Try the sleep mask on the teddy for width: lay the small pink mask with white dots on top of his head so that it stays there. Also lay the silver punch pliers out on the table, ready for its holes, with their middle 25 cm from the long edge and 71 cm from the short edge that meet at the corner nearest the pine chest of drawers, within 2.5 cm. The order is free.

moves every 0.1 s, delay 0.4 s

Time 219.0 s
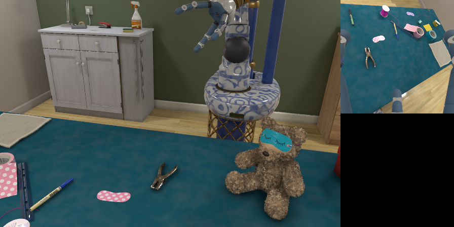C524 R521535470430554453444499583142t500418647i571541647m429541647e572484579

hold
R499498498500499501500
R495493489500496504500
R489485473501491509500
R483477456503484516500e504496473
R478473442506478523500e504496464
R474473432510472528500e498497455
R470481427514467532500
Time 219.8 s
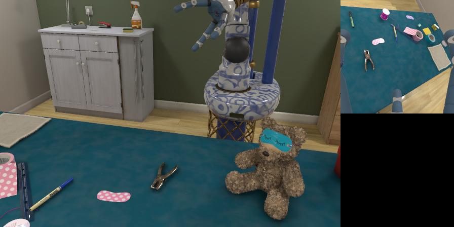C524 R520532467430551450441497580142t500418647i571541647m429541647e572484578

R466496429520463534500
R463516439525462534500e470510448
R457536455529461532500e459515452
R449554477533461528500e450520459
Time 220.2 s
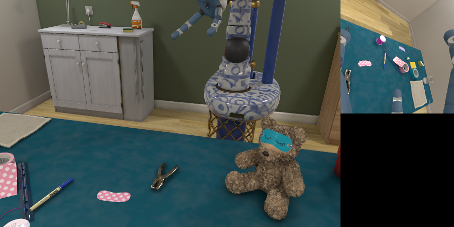C524 R511521441435534432424465554142t500418647i571541647m429541647e572482563

R448563500534463523500e446523469
R445572522533467518500e444526479
R447572538530471513500e448526488
R455563546526477508500e456524495
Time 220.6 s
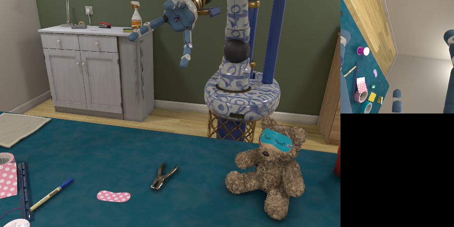C524 R495533417462539417439421491142t500418647i571541647m429541647e560486541

R465549545521483504500e465520499
R476533535515489502500e476515500
R488518519508494501500
R496507507503498500500
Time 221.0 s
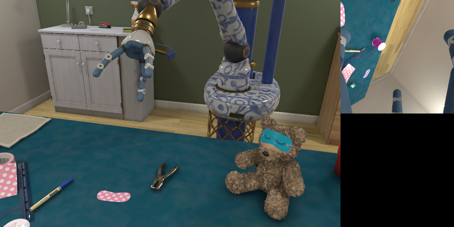C524 R473563428485569429477428434142t500418647i571541647m429541647e538496530

hold
hold
hold
R500502500
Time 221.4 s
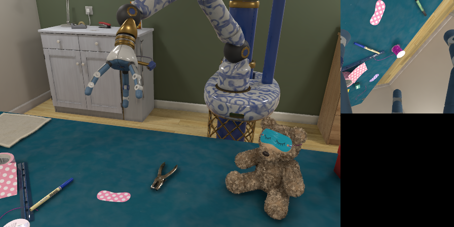C524 R465576440492581441490441420142t500418647i571541647m429541647e527503531

R500507500e500507499
R500514500e501515500
R500520500e500521500
R500525500e499523500
R500527500e499523499
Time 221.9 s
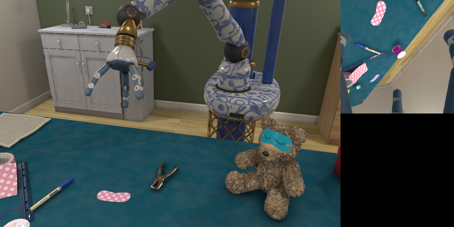C524 R464576441492581442489441420142t500418647i571541647m429541647e527503531

R501524500e500522500
R501522500e500522500
R500521500e500522500
R499520500e500522500
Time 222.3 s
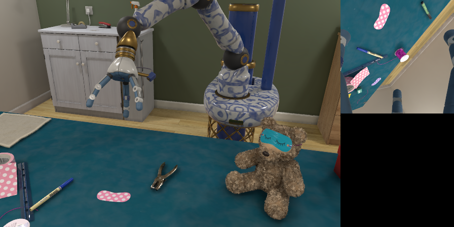C524 R464586440492581442489441420142t500418647i571541647m429541647e527511530

R500521500e500522500
R500521500e500522500
R500522500e500522500
R500521500e500521500
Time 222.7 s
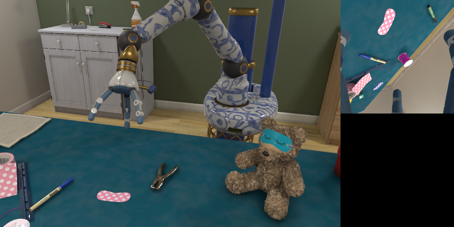C524 R465596440492581442489441420142t500418647i571541647m429541647e527520530

R500519500e500520500
R500516500e501520500
R500509500e502514500
Re501506500
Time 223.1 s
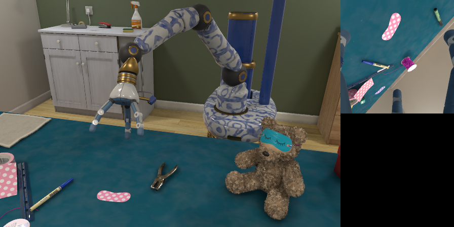C524 R465605440492581442489441420142t500418647i571541647m429541647e527530530

hold
hold
hold
R499505493t500502500i498499500m502499500
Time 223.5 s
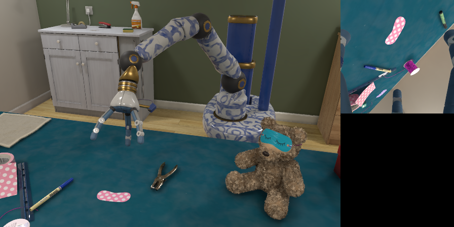C524 R464610440492581442489441420142t500418647i571541647m429541647e527538530

R498509485t500508500i493496500m507496500
R497511480501499500500t500512500i490494500m510494500
R497511480t500511500i491495500m510494500
R497511479500499500500t500508500i491495500m509495500
R496512479t500506500i491495500m509495500
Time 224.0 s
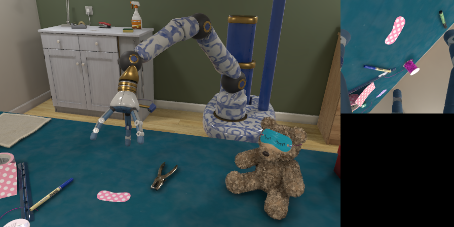C524 R464611439492581442489441420142t500419647i570541647m430541647e527538530

R496512479t500505500i491495500m509495500
R497511479500500500500t500505500i491495500m509495500
R497510480500499501500t500507500i491495500m509495500
R497511481t500508500i491494500m510494500
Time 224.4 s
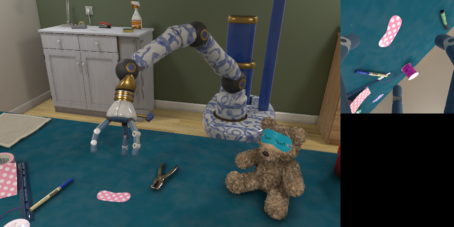C524 R463616431493582442490442419119t500432647i559534647m442534647e524545523

R497510484500499500500t500508500i490494500m510494500
R497509485t500508500i490494500m510494500
R497510486t500508500i496498500m504497500
R498510487t500508500i495498500m504498500
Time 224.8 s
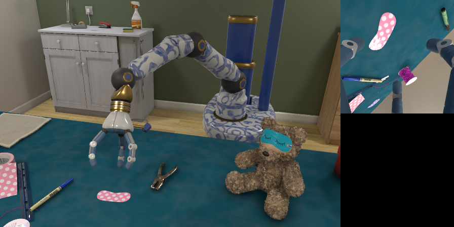C524 R462621422494582443491442419098t500439647i548528647m452527647e521553516

R499510490t500510500
R499510492t500503499i493496498m507496498
R499509494t500512497i483490495m517490495
R499509495t500501500i499499500m501500500
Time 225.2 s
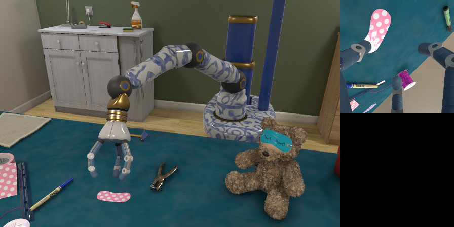C524 R461625415495582443492443418075t500450647i537521647m463521647e519562511

R499507497t500501500i505503501m495503501
R500507499t500498501i509505502m491505502
R500505500
R500505500
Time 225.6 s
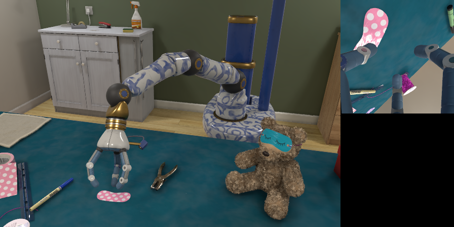C524 R460630412495582443492443418057t500459646i529517645m471517645e518567508

hold
hold
hold
R500501499
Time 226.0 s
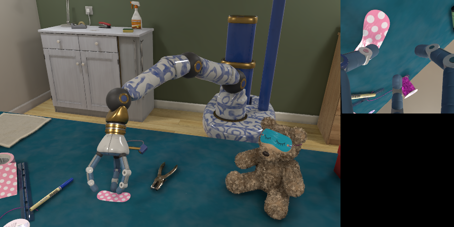C524 R460632411494582443492443419063t500460646i534520646m466519646e517569507

R499503498
R499505498
R499505498
R499505499
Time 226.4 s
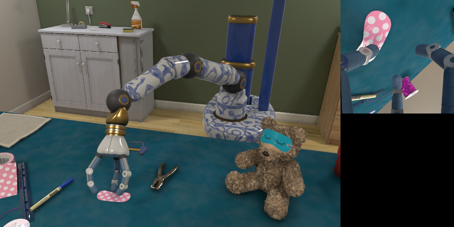C524 R460633411494582443492442419063t500460646i534520646m466520646e517570507

R499505500
R500505500
R500506500
R500507500
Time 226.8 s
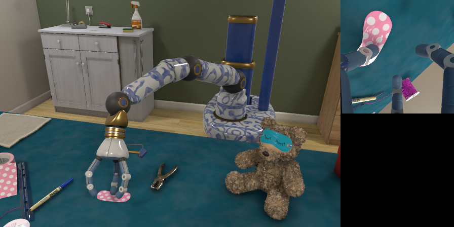C524 R460635410494582443492443419063t500460646i534520646m466520646e517572506

R500500500
Rt500496501
R500499499t500495501
Rt500496501
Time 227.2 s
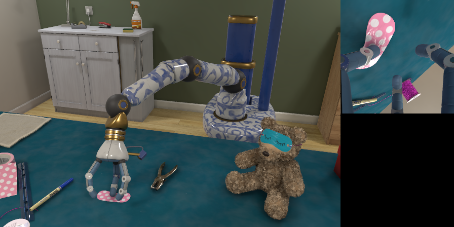C524 R460637410494582443492443419062t500463646i534520646m466520646e517572506

Rt500496501
hold
R501501501t500496501
R503503510503500500500
R506504520505499499500
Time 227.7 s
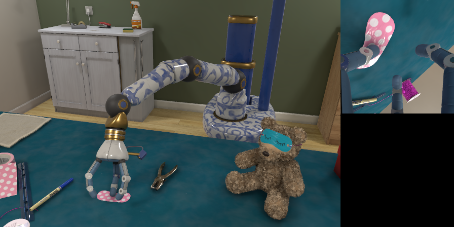C524 R460637410494582443492443419063t500461646i534520646m466520646e517572506

R508504530508499499500t500494501
R509504536511500499500
R510504539513500499500t500491502
R510505539513500498500t500491502
R509505534512500498500t500490502
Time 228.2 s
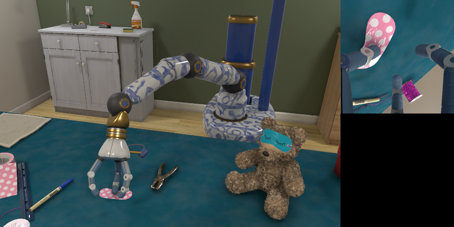C524 R461637414495584446492445417061t500463646i534520646m466520646e517568508

R508505529511500498500
R505504518507500499500t500489501
hold
Rt500489501
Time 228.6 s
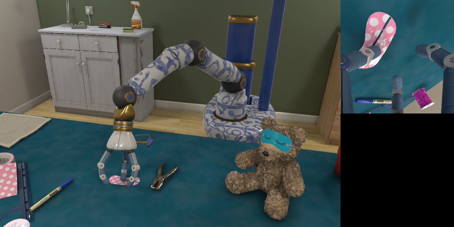C524 R465638429496591460492460409061t500463646i534520646m466520646e521558511

hold
Rt500496501i498499500m502499500
R500498501t500501500i497498499m503498499
R500493501501500500500t500510498i487492496m514492496
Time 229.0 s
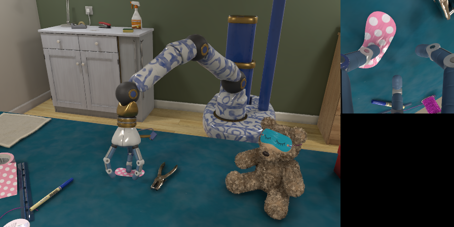C524 R467639437497595469491469405063t500461646i534520646m466520646e523554512

R500492503504500500500t500520494i476486491m524486491
R500495506507500499500t500523493i474485489m526485489
R500498509511500499500t500494503i509505504m491505504
R501499512513500499500
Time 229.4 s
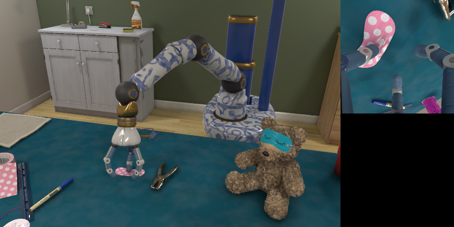C524 R467638438497595470491470405060t500461646i532519646m468518646e523554512

R501500511513500498500m481511507
R501499510512500498500
R500500508510500499500
R501500506508500500500
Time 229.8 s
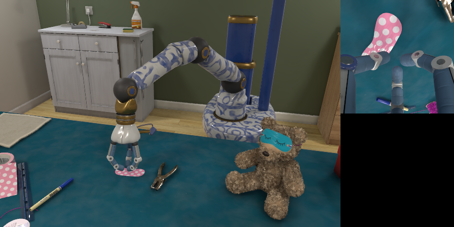C524 R467636441498598482491482402028t500474644i518510643m483510643e524556510

R501500504
hold
hold
hold
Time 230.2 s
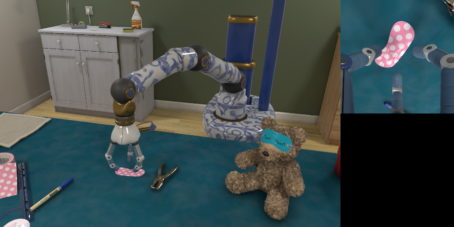C524 R467636446500600497491497400055t500464647i531518647m469517646e523562506

R501504499501500500500
R501508498502499500500
R501509497502499499500
R502508498
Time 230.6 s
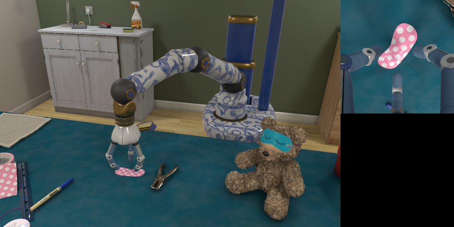C524 R468636446500600500491500400055t500464647i531518647m469518646e524563505

R501507499501499500500
R500506499
R500507500500500500500
R500507500
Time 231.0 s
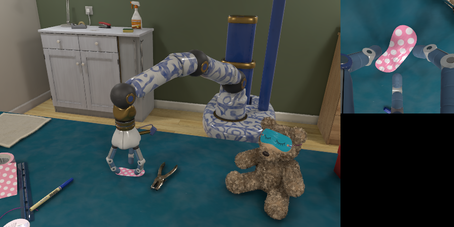C524 R468640446501600502492502400055t500464647i531518647m469518646e523566503

hold
hold
R500505501i501501501m500501501
hold
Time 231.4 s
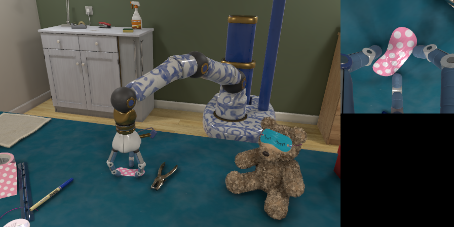C524 R468642445500600502492502400055t500464647i530518646m469518646e523568503

hold
R500507500t500504500i498500501m501499501
Rt500510500i493497501m506496501
R500508501t500513500i490495501m510495501
Rt500513499i489495500m511495500
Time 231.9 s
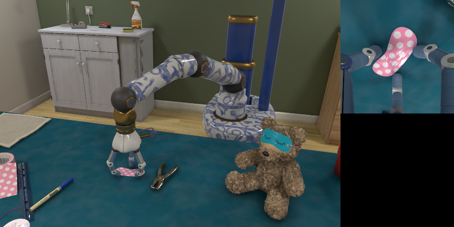C524 R468642445500600502492502400055t500464647i531517646m469518646e523567503

Rt500512500i488494500m512494500
Rt500506500i489494500m511494500
R500508502t500505500i489494500m510494500
Rt500507497i492495496m508495496
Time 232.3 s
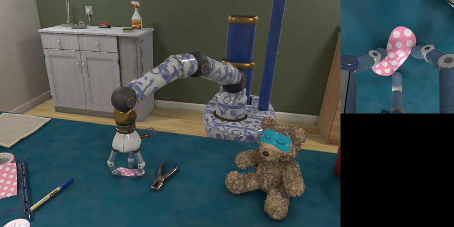C524 R468642445500600501492501400042t500475647i527515647m473515647e523567503

Rt500513494i486492492m513492492
Rt500517492i482489489m517490489
Ri485491492m515491492
Rt500511495
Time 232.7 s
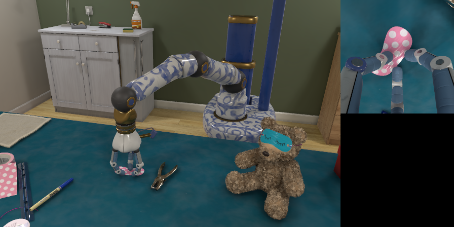C524 R468642445500600501492501400020t500485647i517510647m484510647e523567503

Rm509493495
Ri493494496
Rt500508496i495495497m505495497
Rt500507497i497496498m502496498
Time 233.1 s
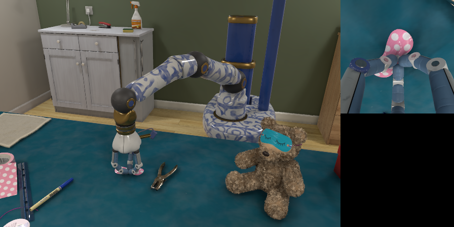C524 R468643446500600503492503400003t500492644i508506642m492506642e523568503

Rt500506498i499497500m501497500
Rt500505498i500498500m500498500
Rt500504499i501499501m498499501
R500504499t500503499i502499501
R500502499m497499501
R500500499t500502499i502499501m497499501
R500498499i503500501
R500494500m498500501
R500490500t500501500i502500501
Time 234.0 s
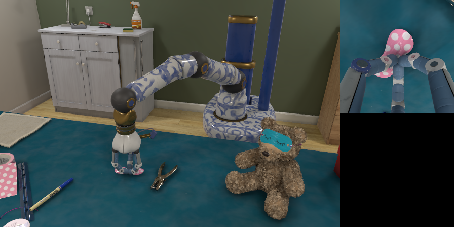C524 R468642446500600503492503400002t500492645i507506643m494506642e523568503

R500486500m499500501
R500485500m499500501
R500490501t500497502i503501503m496502503
Ri500500503m500500503
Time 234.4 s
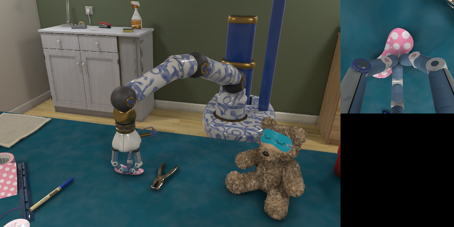C524 R468641445501600503492503400003t500493644i510506644m491505643e523568503

R500500500i499499502
Ri496498500m503498500
Rt500502499i497498498m502499498
R500500501t500500499i500500499m500500499
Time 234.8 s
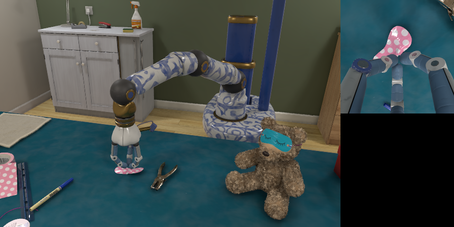C524 R468636445500600503492503400007t500492646i512507646m489507645e523566503

R499501503501500500500t500494500i505503500m495503500
R498502504502500500500t500487501i510506501m490505501
R498504504502501500500t500488501i509505501m491505501
R499504503502501500500
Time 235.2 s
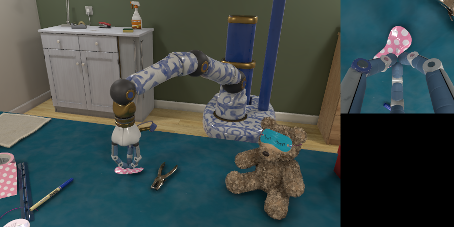C524 R468636445501600503492503400003t500491646i509505646m491505646e523566503

R500505503i503502500
R500506502
R500507501
R500507500
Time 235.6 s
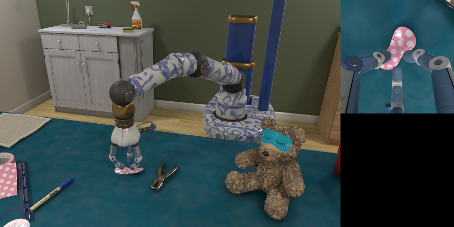C524 R468637447501600505492505400025t500479647i517510647m483510646e523567503

R500507499
R500507500
R500507500
R500505500
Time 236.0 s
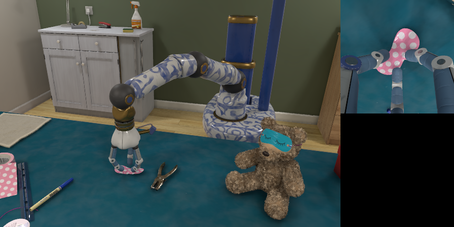C524 R467640448501600506491506401028t500478647i519511646m481511647e523568503

hold
Rm499502501
Ri501501501
Rt500501500m500501501
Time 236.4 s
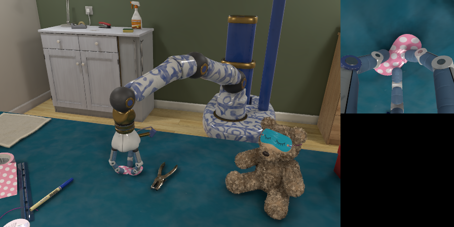C524 R467642447500600506491506401028t500478647i519511646m481510646e522568503

R500505501499500500500t500505500i496498501m503499501
R500506501496500500500i492496501
R500506501496500500500t500505500i496499501m504499501
Rt500506500i501501500m501501500
R500507501t500504498i494497497m507498497
Rt500508496i486493494m513494494
Rt500511494i481490491m519491491
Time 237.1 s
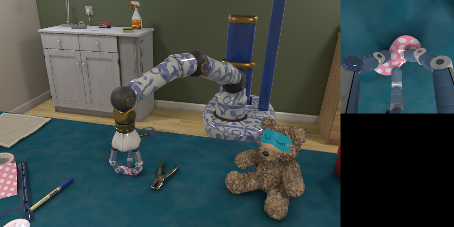C524 R467642447500600502492502400024t500481647i518509647m481509647e523566504

Rt500510495i482490491
Ri487493493
Ri492496496
hold
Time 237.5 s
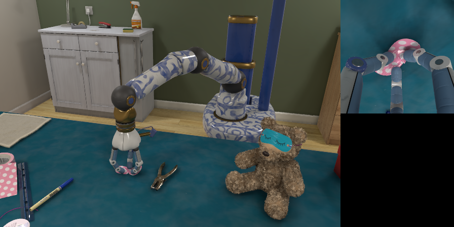C524 R468642447500600500491500400017t500487645i516509646m484508645e523564505

hold
R500497500t500503499i493496496m505496497
R500493500t500493502i503502501m496502501
R500491500t500480504i517510504m483510504
R500491500t500476503i524514504m476514504
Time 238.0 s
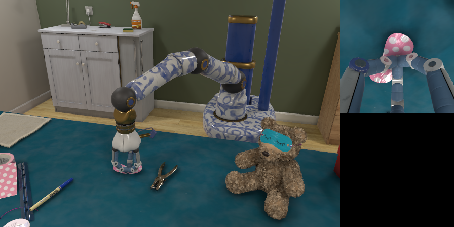C524 R468643447500600501491501400000t500493642i506503642m494504641e523565505

R499492500t500479502i521512503
R500494500
R500495501
R500495500
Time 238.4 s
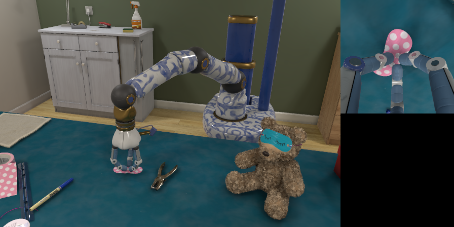C524 R468640448500600501491501400019t500480645i514508644m485508644e523564505

R500496500i501501500
R500497500
hold
R500498500
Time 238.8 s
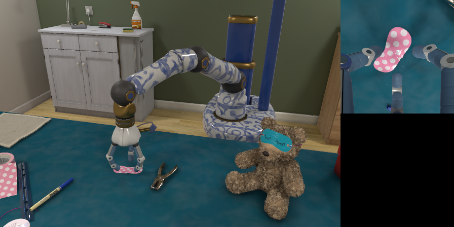C524 R467638448500600501491501400054t500465646i531517646m470517646e523563505

hold
hold
hold
R499504501499499500500
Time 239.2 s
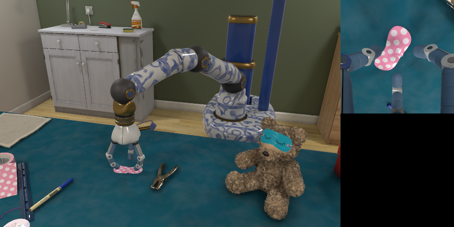C524 R467636448500600501491501400055t500464646i531518646m469517646e523563505

R498508501499498500500
R497508501499498500500
R497508501499498500500
R498508501
R500508501
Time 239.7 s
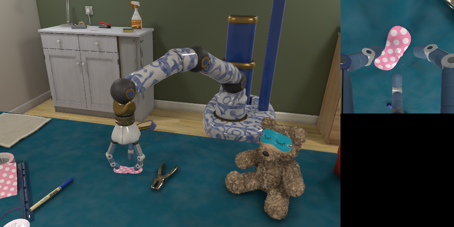C524 R467637448500600501492501400055t500464646i531518646m469517646e523563505

R500508500
R500507500
hold
Rm500500501
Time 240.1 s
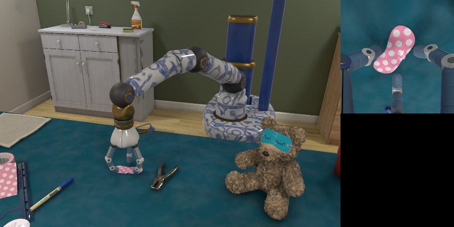C524 R466640448500600499495499400055t500464646i531518646m469517646e522564506

Rt500499501
Ri500500501
Rt500502501i498499501m502499501
R500507500t500507500i494496500m507496500
R500509500t500512500i490494500m511494500
R500509499500500500500t500513500i490494500m511494500
Rt500513500i490494500m511494500
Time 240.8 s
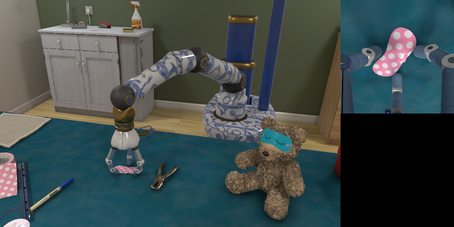C524 R466642448500600499495499400055t500465646i531518646m469518646e522564506

Rt500513500i490494500m510494500
R500510498t500512499i491495500m505497500
Rt500508499i495497500m505497500
R500510496498500500500t500509499i496498500
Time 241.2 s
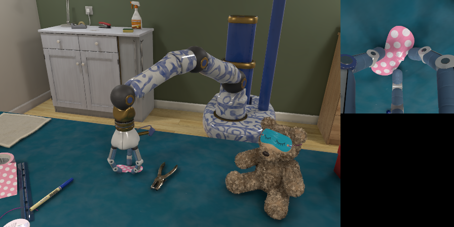C524 R466642449499600500494500400037t500472647i523513647m479512647e522564506

hold
R500510496t500504499i498499499m503498499
Rt500510496i490494495m510494495
Rt500516493i484491491m516490491
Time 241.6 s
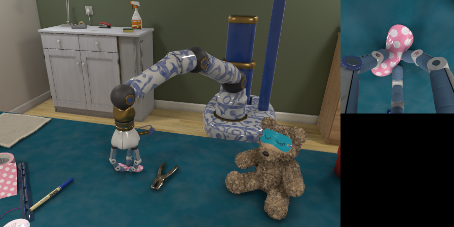C524 R466642449499600501494501400022t500477648i515508647m485509647e523564505

Rt500519492i482489489m518489489
Rt500516493i486491491m513491491
Rt500510496i489494493m510494493
Rt500508497i490496494m509495494
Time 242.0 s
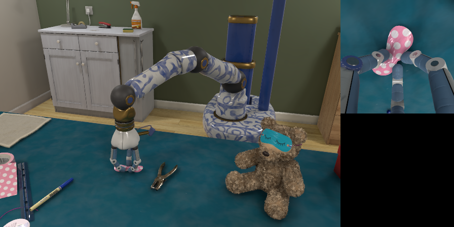C524 R466642449499600501494501400014t500479647i510507646m491506646e523564505

Rt500507498i492496495m508496495
Rt500506498i493497496m507496496
Rt500505499i494498497m505497497
R500505498t500503499i496499498m504498498
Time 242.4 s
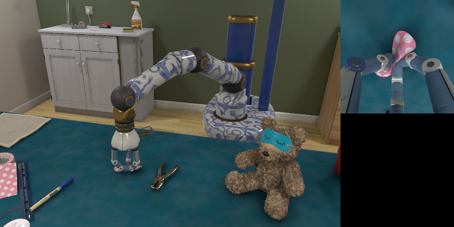C524 R466643449499600500495500400000t500487644i506502643m495503643e523564505

R500504498t500502500i497499499m503499499
R500502498i497499499m502499499
R500501498t500502500i497499499m501499499
R500500499t500502500i497499499
R500499499i498499499m501499499
R500498500
R500497500
R500496500
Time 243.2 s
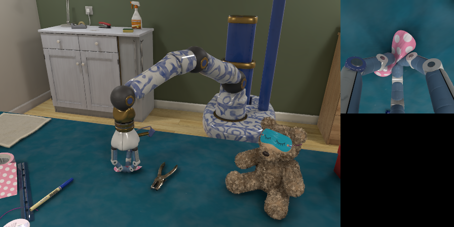C524 R466642448499600500494500400003t500487645i507504644m494504644e523564505

R500496500
R500494500
R500491500
R500489500
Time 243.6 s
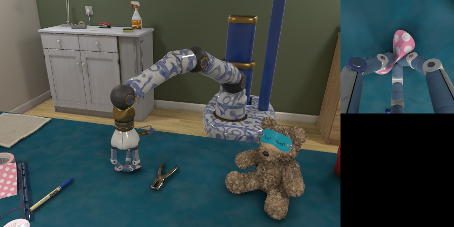C524 R466641448499600499494499400003t500487645i507504644m494504644e523563506

R500489500
R500492500m502499500
hold
hold
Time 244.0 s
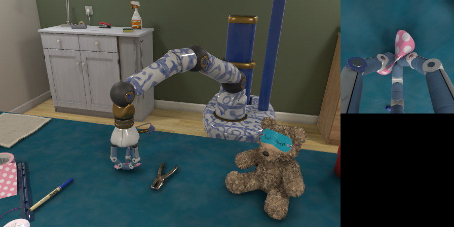C524 R466639448499600499494499400003t500487645i507504644m493504644e523563506

hold
R504491499
R510481498
R519473496500503500500
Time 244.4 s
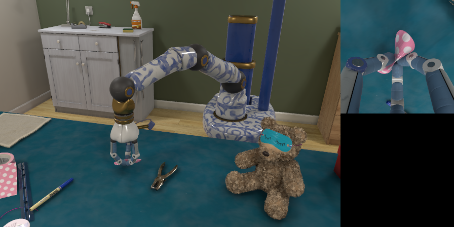C524 R466636448499600499494499400003t500487645i507504644m493504645e523562506

R527469494499506500500
R536467493499509501500
R541467492499510501500
R543468491499511500500
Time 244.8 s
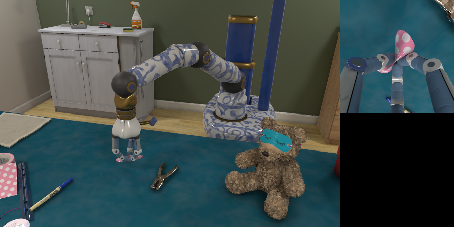C524 R469630448499600499494499400003t500487645i507504644m494504645e525560507

R544468490499511500500
R544470491500511500500
R544470491500511500500
R544470491499511500500
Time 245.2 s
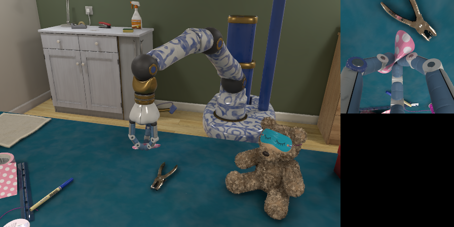C524 R485617444498600497481497402003t500487645i507504644m494504645e535548509

R544470491499510501500
R544470490499510501500
R544470490499511500500
R544470491499511500500
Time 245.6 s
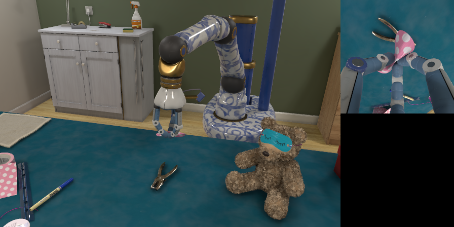C524 R504603440496600497465496407003t500487645i507504644m493504645e547539512

R544470491499511500500
R545472490499511500500
R546475489499511500500
R548480489499510501500
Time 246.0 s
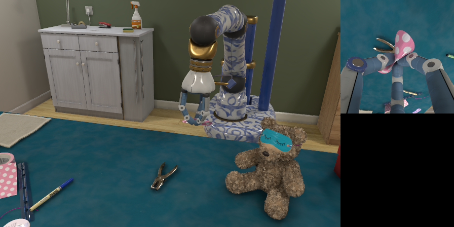C524 R523590436494600496450493414003t500487645i507504644m493504645e557534514

R551485489499510501500
R552492489499511500500
R553497488499511500500
R549501489500508500500
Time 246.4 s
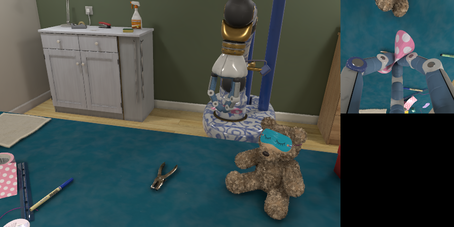C524 R542579432492600495437491423003t500487645i507504644m493504645e565533513

R544503490500505500500
R535504492
R526503495
R513502497
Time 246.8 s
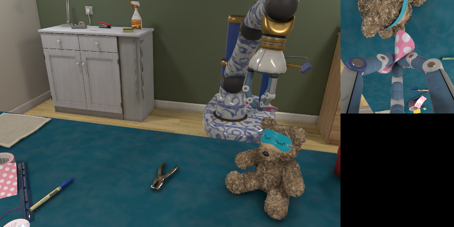C524 R565576428490599495426489434003t500487645i507504644m493504645e574535510

R504500499
hold
hold
R500504501
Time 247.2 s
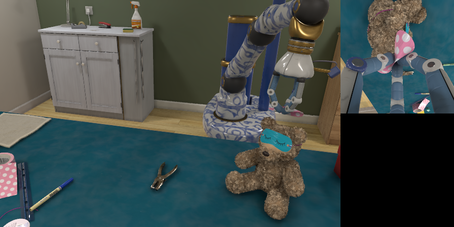C524 R578577425490599496424489436003t500487645i507504644m493504645e580539506

R499509502501501499500
R499512503503502499500
R498514502504502499500
R499514501504502499500
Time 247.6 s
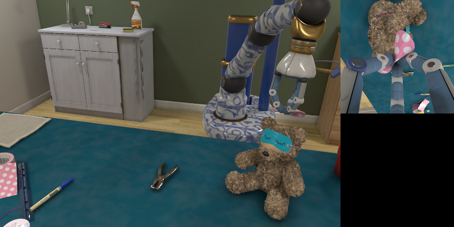C524 R579577425490599495424490436003t500487645i507504644m493504645e580540505

R499513501503501498500
R500510501502501499500
R500507501
R500504500501500500500
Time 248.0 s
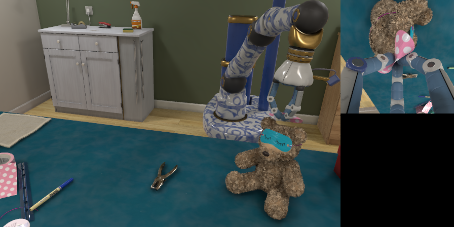C524 R578583426491600500422493437003t500487645i507504644m493504645e580540505

hold
hold
hold
hold
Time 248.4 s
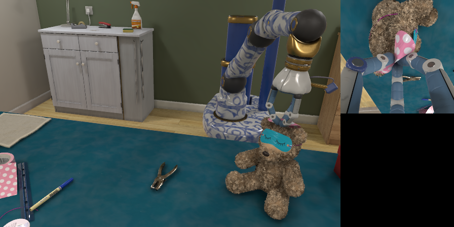C524 R578587426492600503422496438003t500487645i507504644m493504645e580540504

Rt500496501i504502501m496502500
Rt500486501i514508502m485508501
Rt500481501i521512502m479512502
Rt500484500i520511501m481511501
Rt500491500i512507500
Ri505503500m495503500
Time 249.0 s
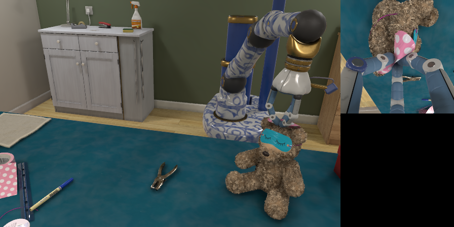C524 R578587426493600503422496438005t500486645i508505645m493504645e580541504

hold
hold
hold
hold
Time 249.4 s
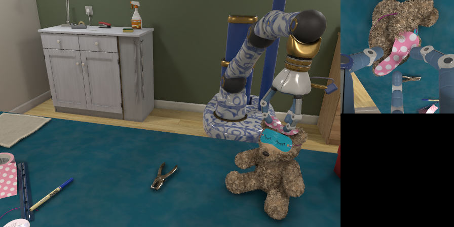C524 R578587426493600503422496438049t500467646i528516646m473516646e580541504

hold
hold
R500499500
R500498500
R500498500
R500498500
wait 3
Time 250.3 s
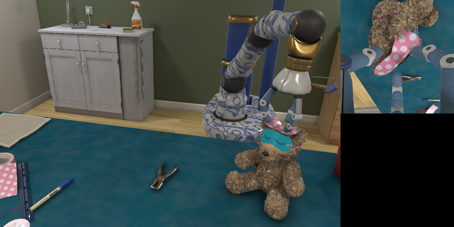C524 R578587426493600503422496438052t500466646i529517646m471517646e580541504

R500490500
R499480501498501500500
R492471504496503500500
R483467507493506500500
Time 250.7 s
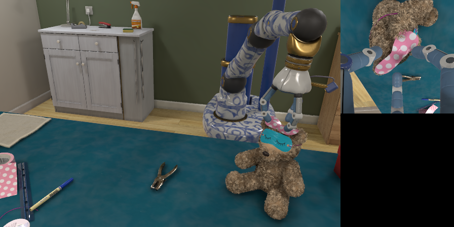C524 R578586426493600503422496438052t500466646i529517646m471517646e580541504

R468473512491507500500
R456483517490508500500
R450493520490508501500
R448501521489508501500
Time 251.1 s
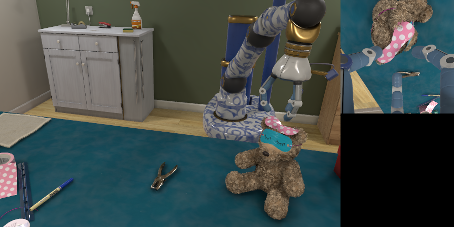C524 R576577427493600499420494441052t500466646i529517646m471517646e579540504

R451511520489508501500
R453520519489508500500
R458531516490508500500
R462537515490508501500
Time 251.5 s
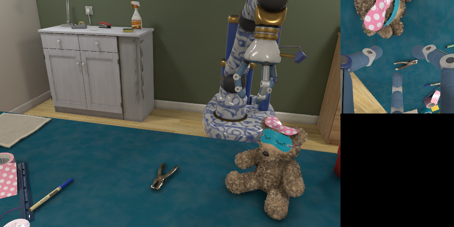C524 R557571433492599485414486452052t500466646i529517646m471517646e574529519

R465540514490508501500
R466541514490508501500
R465541514489508501500
R466541514489508501500
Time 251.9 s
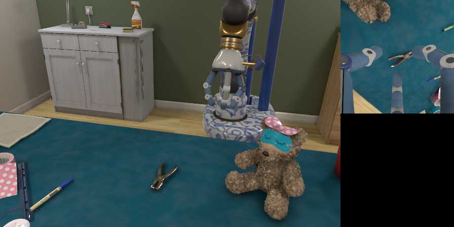C524 R538581440489595471409479465052t500466646i529517646m471517646e570522535

R466542514489508500500
R466541513490507500500
R467538512493506501500
R469535512495504501500
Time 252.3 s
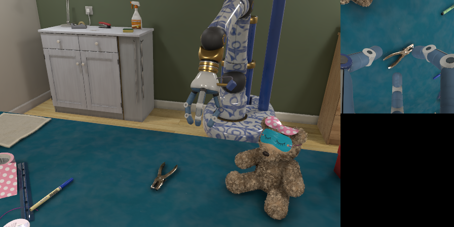C524 R522598445484589458405474480052t500466646i529517646m471517646e567520542

R475529509
R482521507
R491511503
hold
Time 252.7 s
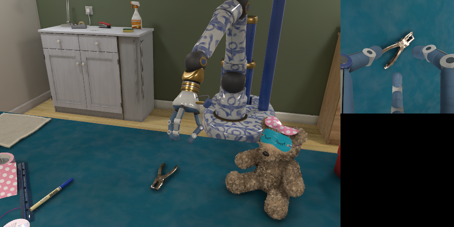C524 R508615450480584449404472493052t500466646i529517646m471517646e563521540

hold
hold
R498502494
R495505489
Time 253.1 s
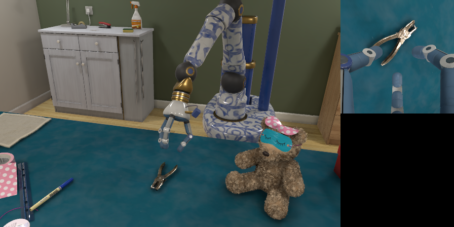C524 R502623453479583448404472494052t500466646i529517646m471517646e557523536

R493508483
R492508480
R492509477500499500500
R491510476
R490512477
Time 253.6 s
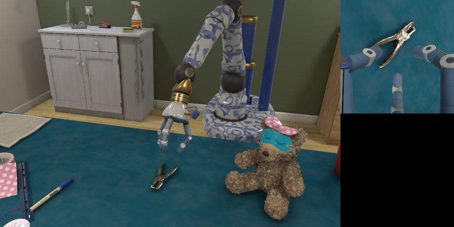C524 R501624450479583448404472494052t500466646i529517646m471517646e556524534

R491514479
R494516486
R497516492
R499513497
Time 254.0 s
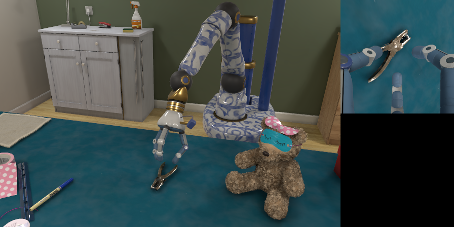C524 R497628441480583448404472493052t500466646i529517646m471517646e552528525

R500510500
R500505501
hold
R500500500
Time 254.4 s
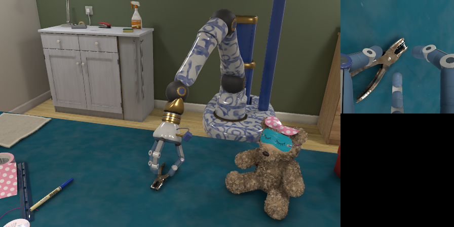C524 R494635435480583448404472493052t500466646i529517646m471517646e547534519

hold
R500500500
R500502500
R500505500
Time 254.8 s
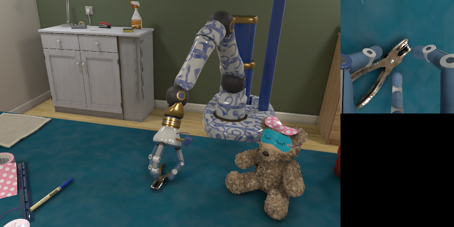C524 R494637434480583448404472493052t500466646i529517646m471517646e546535518

R500506500
R500505500
R500505500
R500500500
Rt500499501
hold
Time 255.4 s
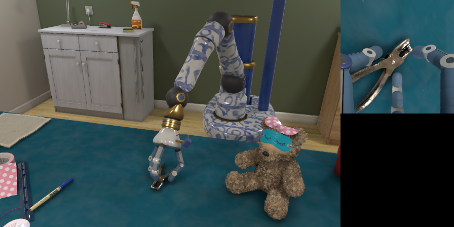C524 R494639434480583448404472493052t500466646i529517646m471517646e545535518

hold
Rt500499501
hold
Rt500503500i497498500m503498500
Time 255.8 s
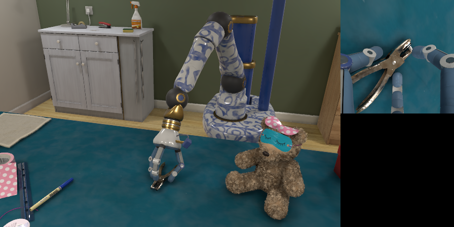C524 R494639434480583448404472493051t500466646i529517646m471517646e545535518

R500501500t500509500i492495500m508495500
R500502500t500513500i490494500m510494500
R500502500t500512500i490494500m510494500
R500502500t500508500i490494500m510494500
R499502500t500502499i499499499m502499499
R499503500t500507496i494496496m509494494
R499504500t500513494i488493492m515489490
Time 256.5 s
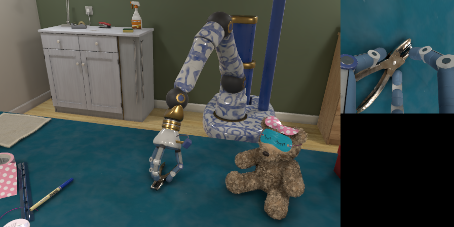C524 R495640434480583448404472493036t500475647i523513646m477513647e544535518

Rt500514493i485491491m518487489
Ri489494494m515487490
R500502500t500513494m516485490
hold
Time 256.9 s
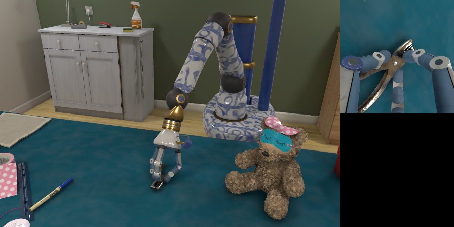C524 R495640434480583448404472493024t500480646i516509645m482512647e544536518

hold
hold
R500490501
R503478502i490496495m515484490
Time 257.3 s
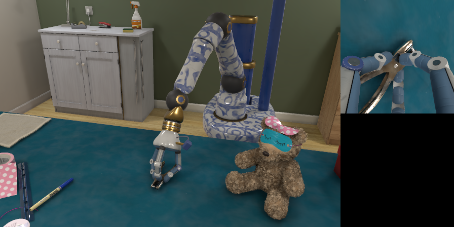C524 R495641434480583448404472493016t500483645i511506642m484511645e544536518

R515470509501500500500t500511495i493498497m512486491
R528474518503501500500t500509496i495499498m510487493
R538484525503501499500t500511495i493498497m512485491
R541498527503501499500t500513494i492497495m515484489
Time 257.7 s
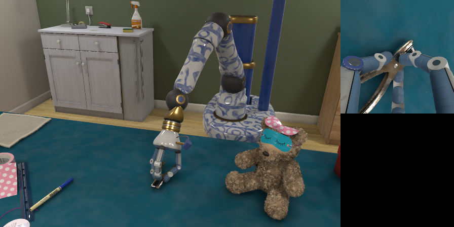C524 R495640435480583448404472493016t500483645i511505642m485511645e544535518

R535511524t500514494i491497495m516484489
R527520517502500499500m515484489
R515521510t500513494
R506518504t500511495i495496497m514485490
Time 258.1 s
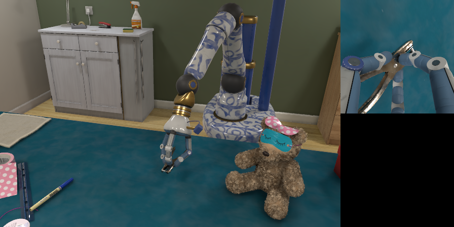C524 R505630441480584450404473493016t500483645i510506642m484510646e556527525

R501510501t500508497i499498500m511488493
Rt500509496i500498500
R500500500
hold
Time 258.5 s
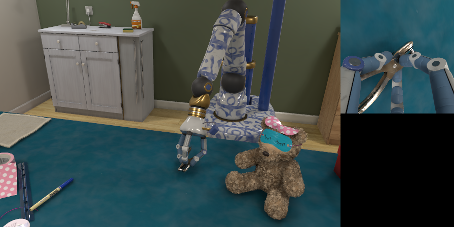C524 R516636449480585452404474493016t500483646i508507642m483509646e559525529

hold
hold
R500502501
R500504500
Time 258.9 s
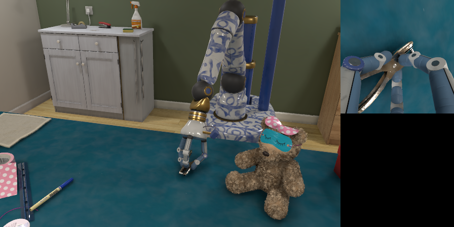C524 R517639449480586452404474493016t500482646i509506642m483509646e557526528

R500505500
R500505500t499511495i501500500
R500505501
R500499500t499511495i498498499m513486491
R500499500t499511495i497498499
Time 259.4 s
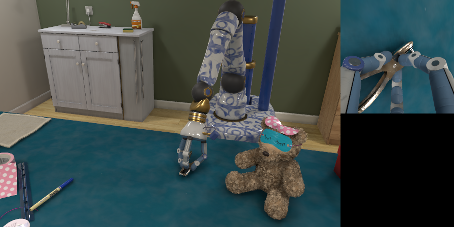C524 R517640449480586452404474493016t500482646i509506642m483509646e556526528

Rt499511495
Rt499511495
Rt499511495i498498499
hold
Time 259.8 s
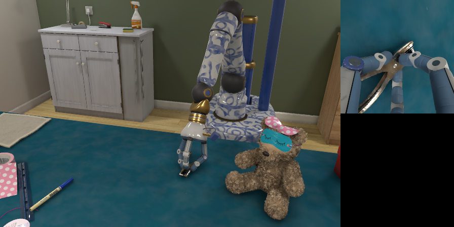C524 R517640449481586452404474493016t500483646i510506642m483509646e556526527

R499499500t499514493i495497497m516484488
R499497499t499514493
R499496498t499514493
R499497496t499514493
R499500494
R499503495t499514493i496497498
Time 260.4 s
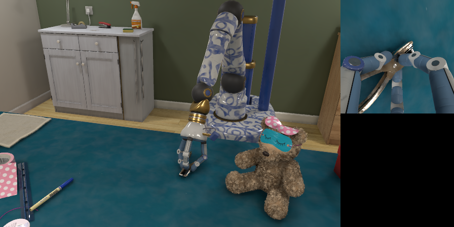C524 R517640449481586452404474493016t500483646i509506642m483509646e556526527

R499503496t499514493
Rt499514493
R500501500t499514493i497497498m516483488
Rt499514493
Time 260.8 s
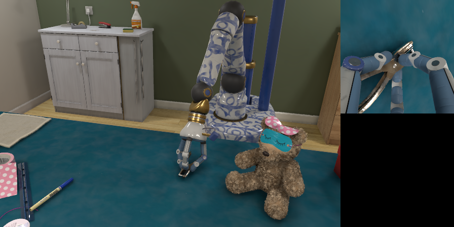C524 R516640447481586452404474493016t500483646i509506642m483509646e557527526

Rt499514493
Rt499509496i498498499m512490493
R500499500t500502499i499500500m503497499
R500498500t500499500i501500500m499500500
R500497500t500499500i502501500m498500500
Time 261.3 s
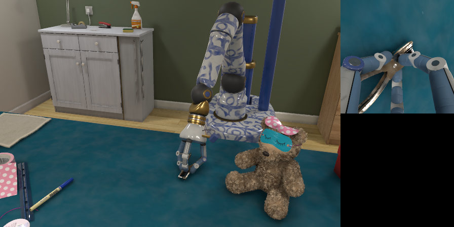C524 R516641447481586452404474493016t500483646i509505642m483509646e556527525

R500497500t500498500m498501500
R500497500t500498499i503502500m498501499
R500497500t500493500i509505502m494503500
R500497500t500488500i514508503m489507500
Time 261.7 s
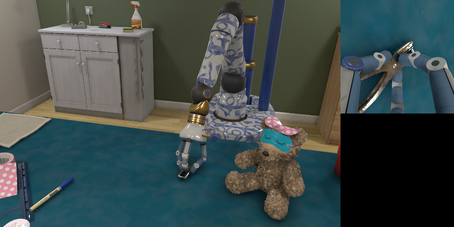C524 R516640447481586452404474493018t500481646i510506642m482510646e556527525

Ri514508503m489507500
R500499500i510506502m495503500
Rm500501500
Ri503502501m502499500
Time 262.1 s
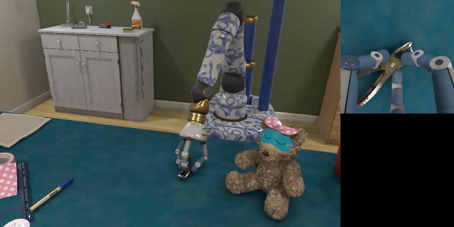C524 R516639447481586452404474493029t500476646i515509643m477512646e557527526

hold
R500496500
R500487501
R501476502
R503467506
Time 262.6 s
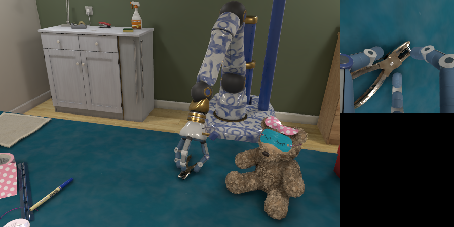C524 R516639447481586452404474493049t500467646i527516646m471517646e558527526

R504461510
R506461514
R506465516
R506471515
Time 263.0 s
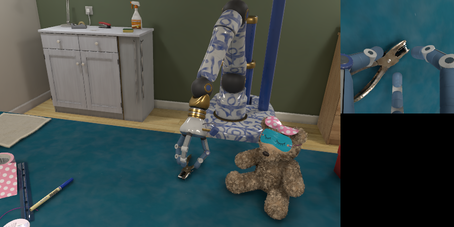C524 R516633447481586452404474493049t500467646i528516646m472516646e561525528

R504478512
R502488506
hold
hold
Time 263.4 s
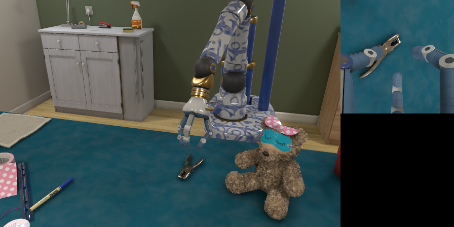C524 R518617452480585452404474493049t500467646i528516646m472516646e567520541

hold
hold
hold
hold
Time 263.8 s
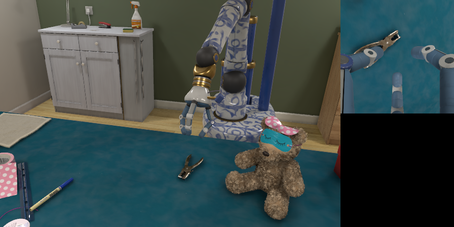C524 R519611456480586452404474493049t500467646i528516646m472516646e568518548

hold
hold
hold
hold
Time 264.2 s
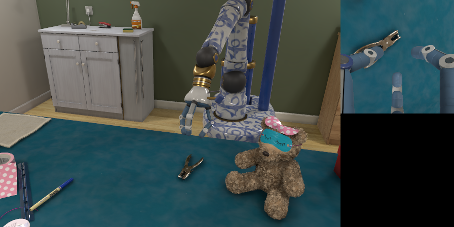C524 R519611456480586452404474493049t500467646i528516646m472516646e568519547

hold
hold
hold
hold
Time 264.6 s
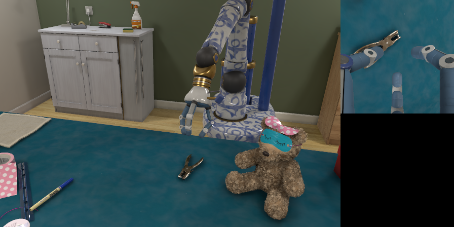C524 R519611456480586452404474493049t500467646i528516646m472516646e568519547

done
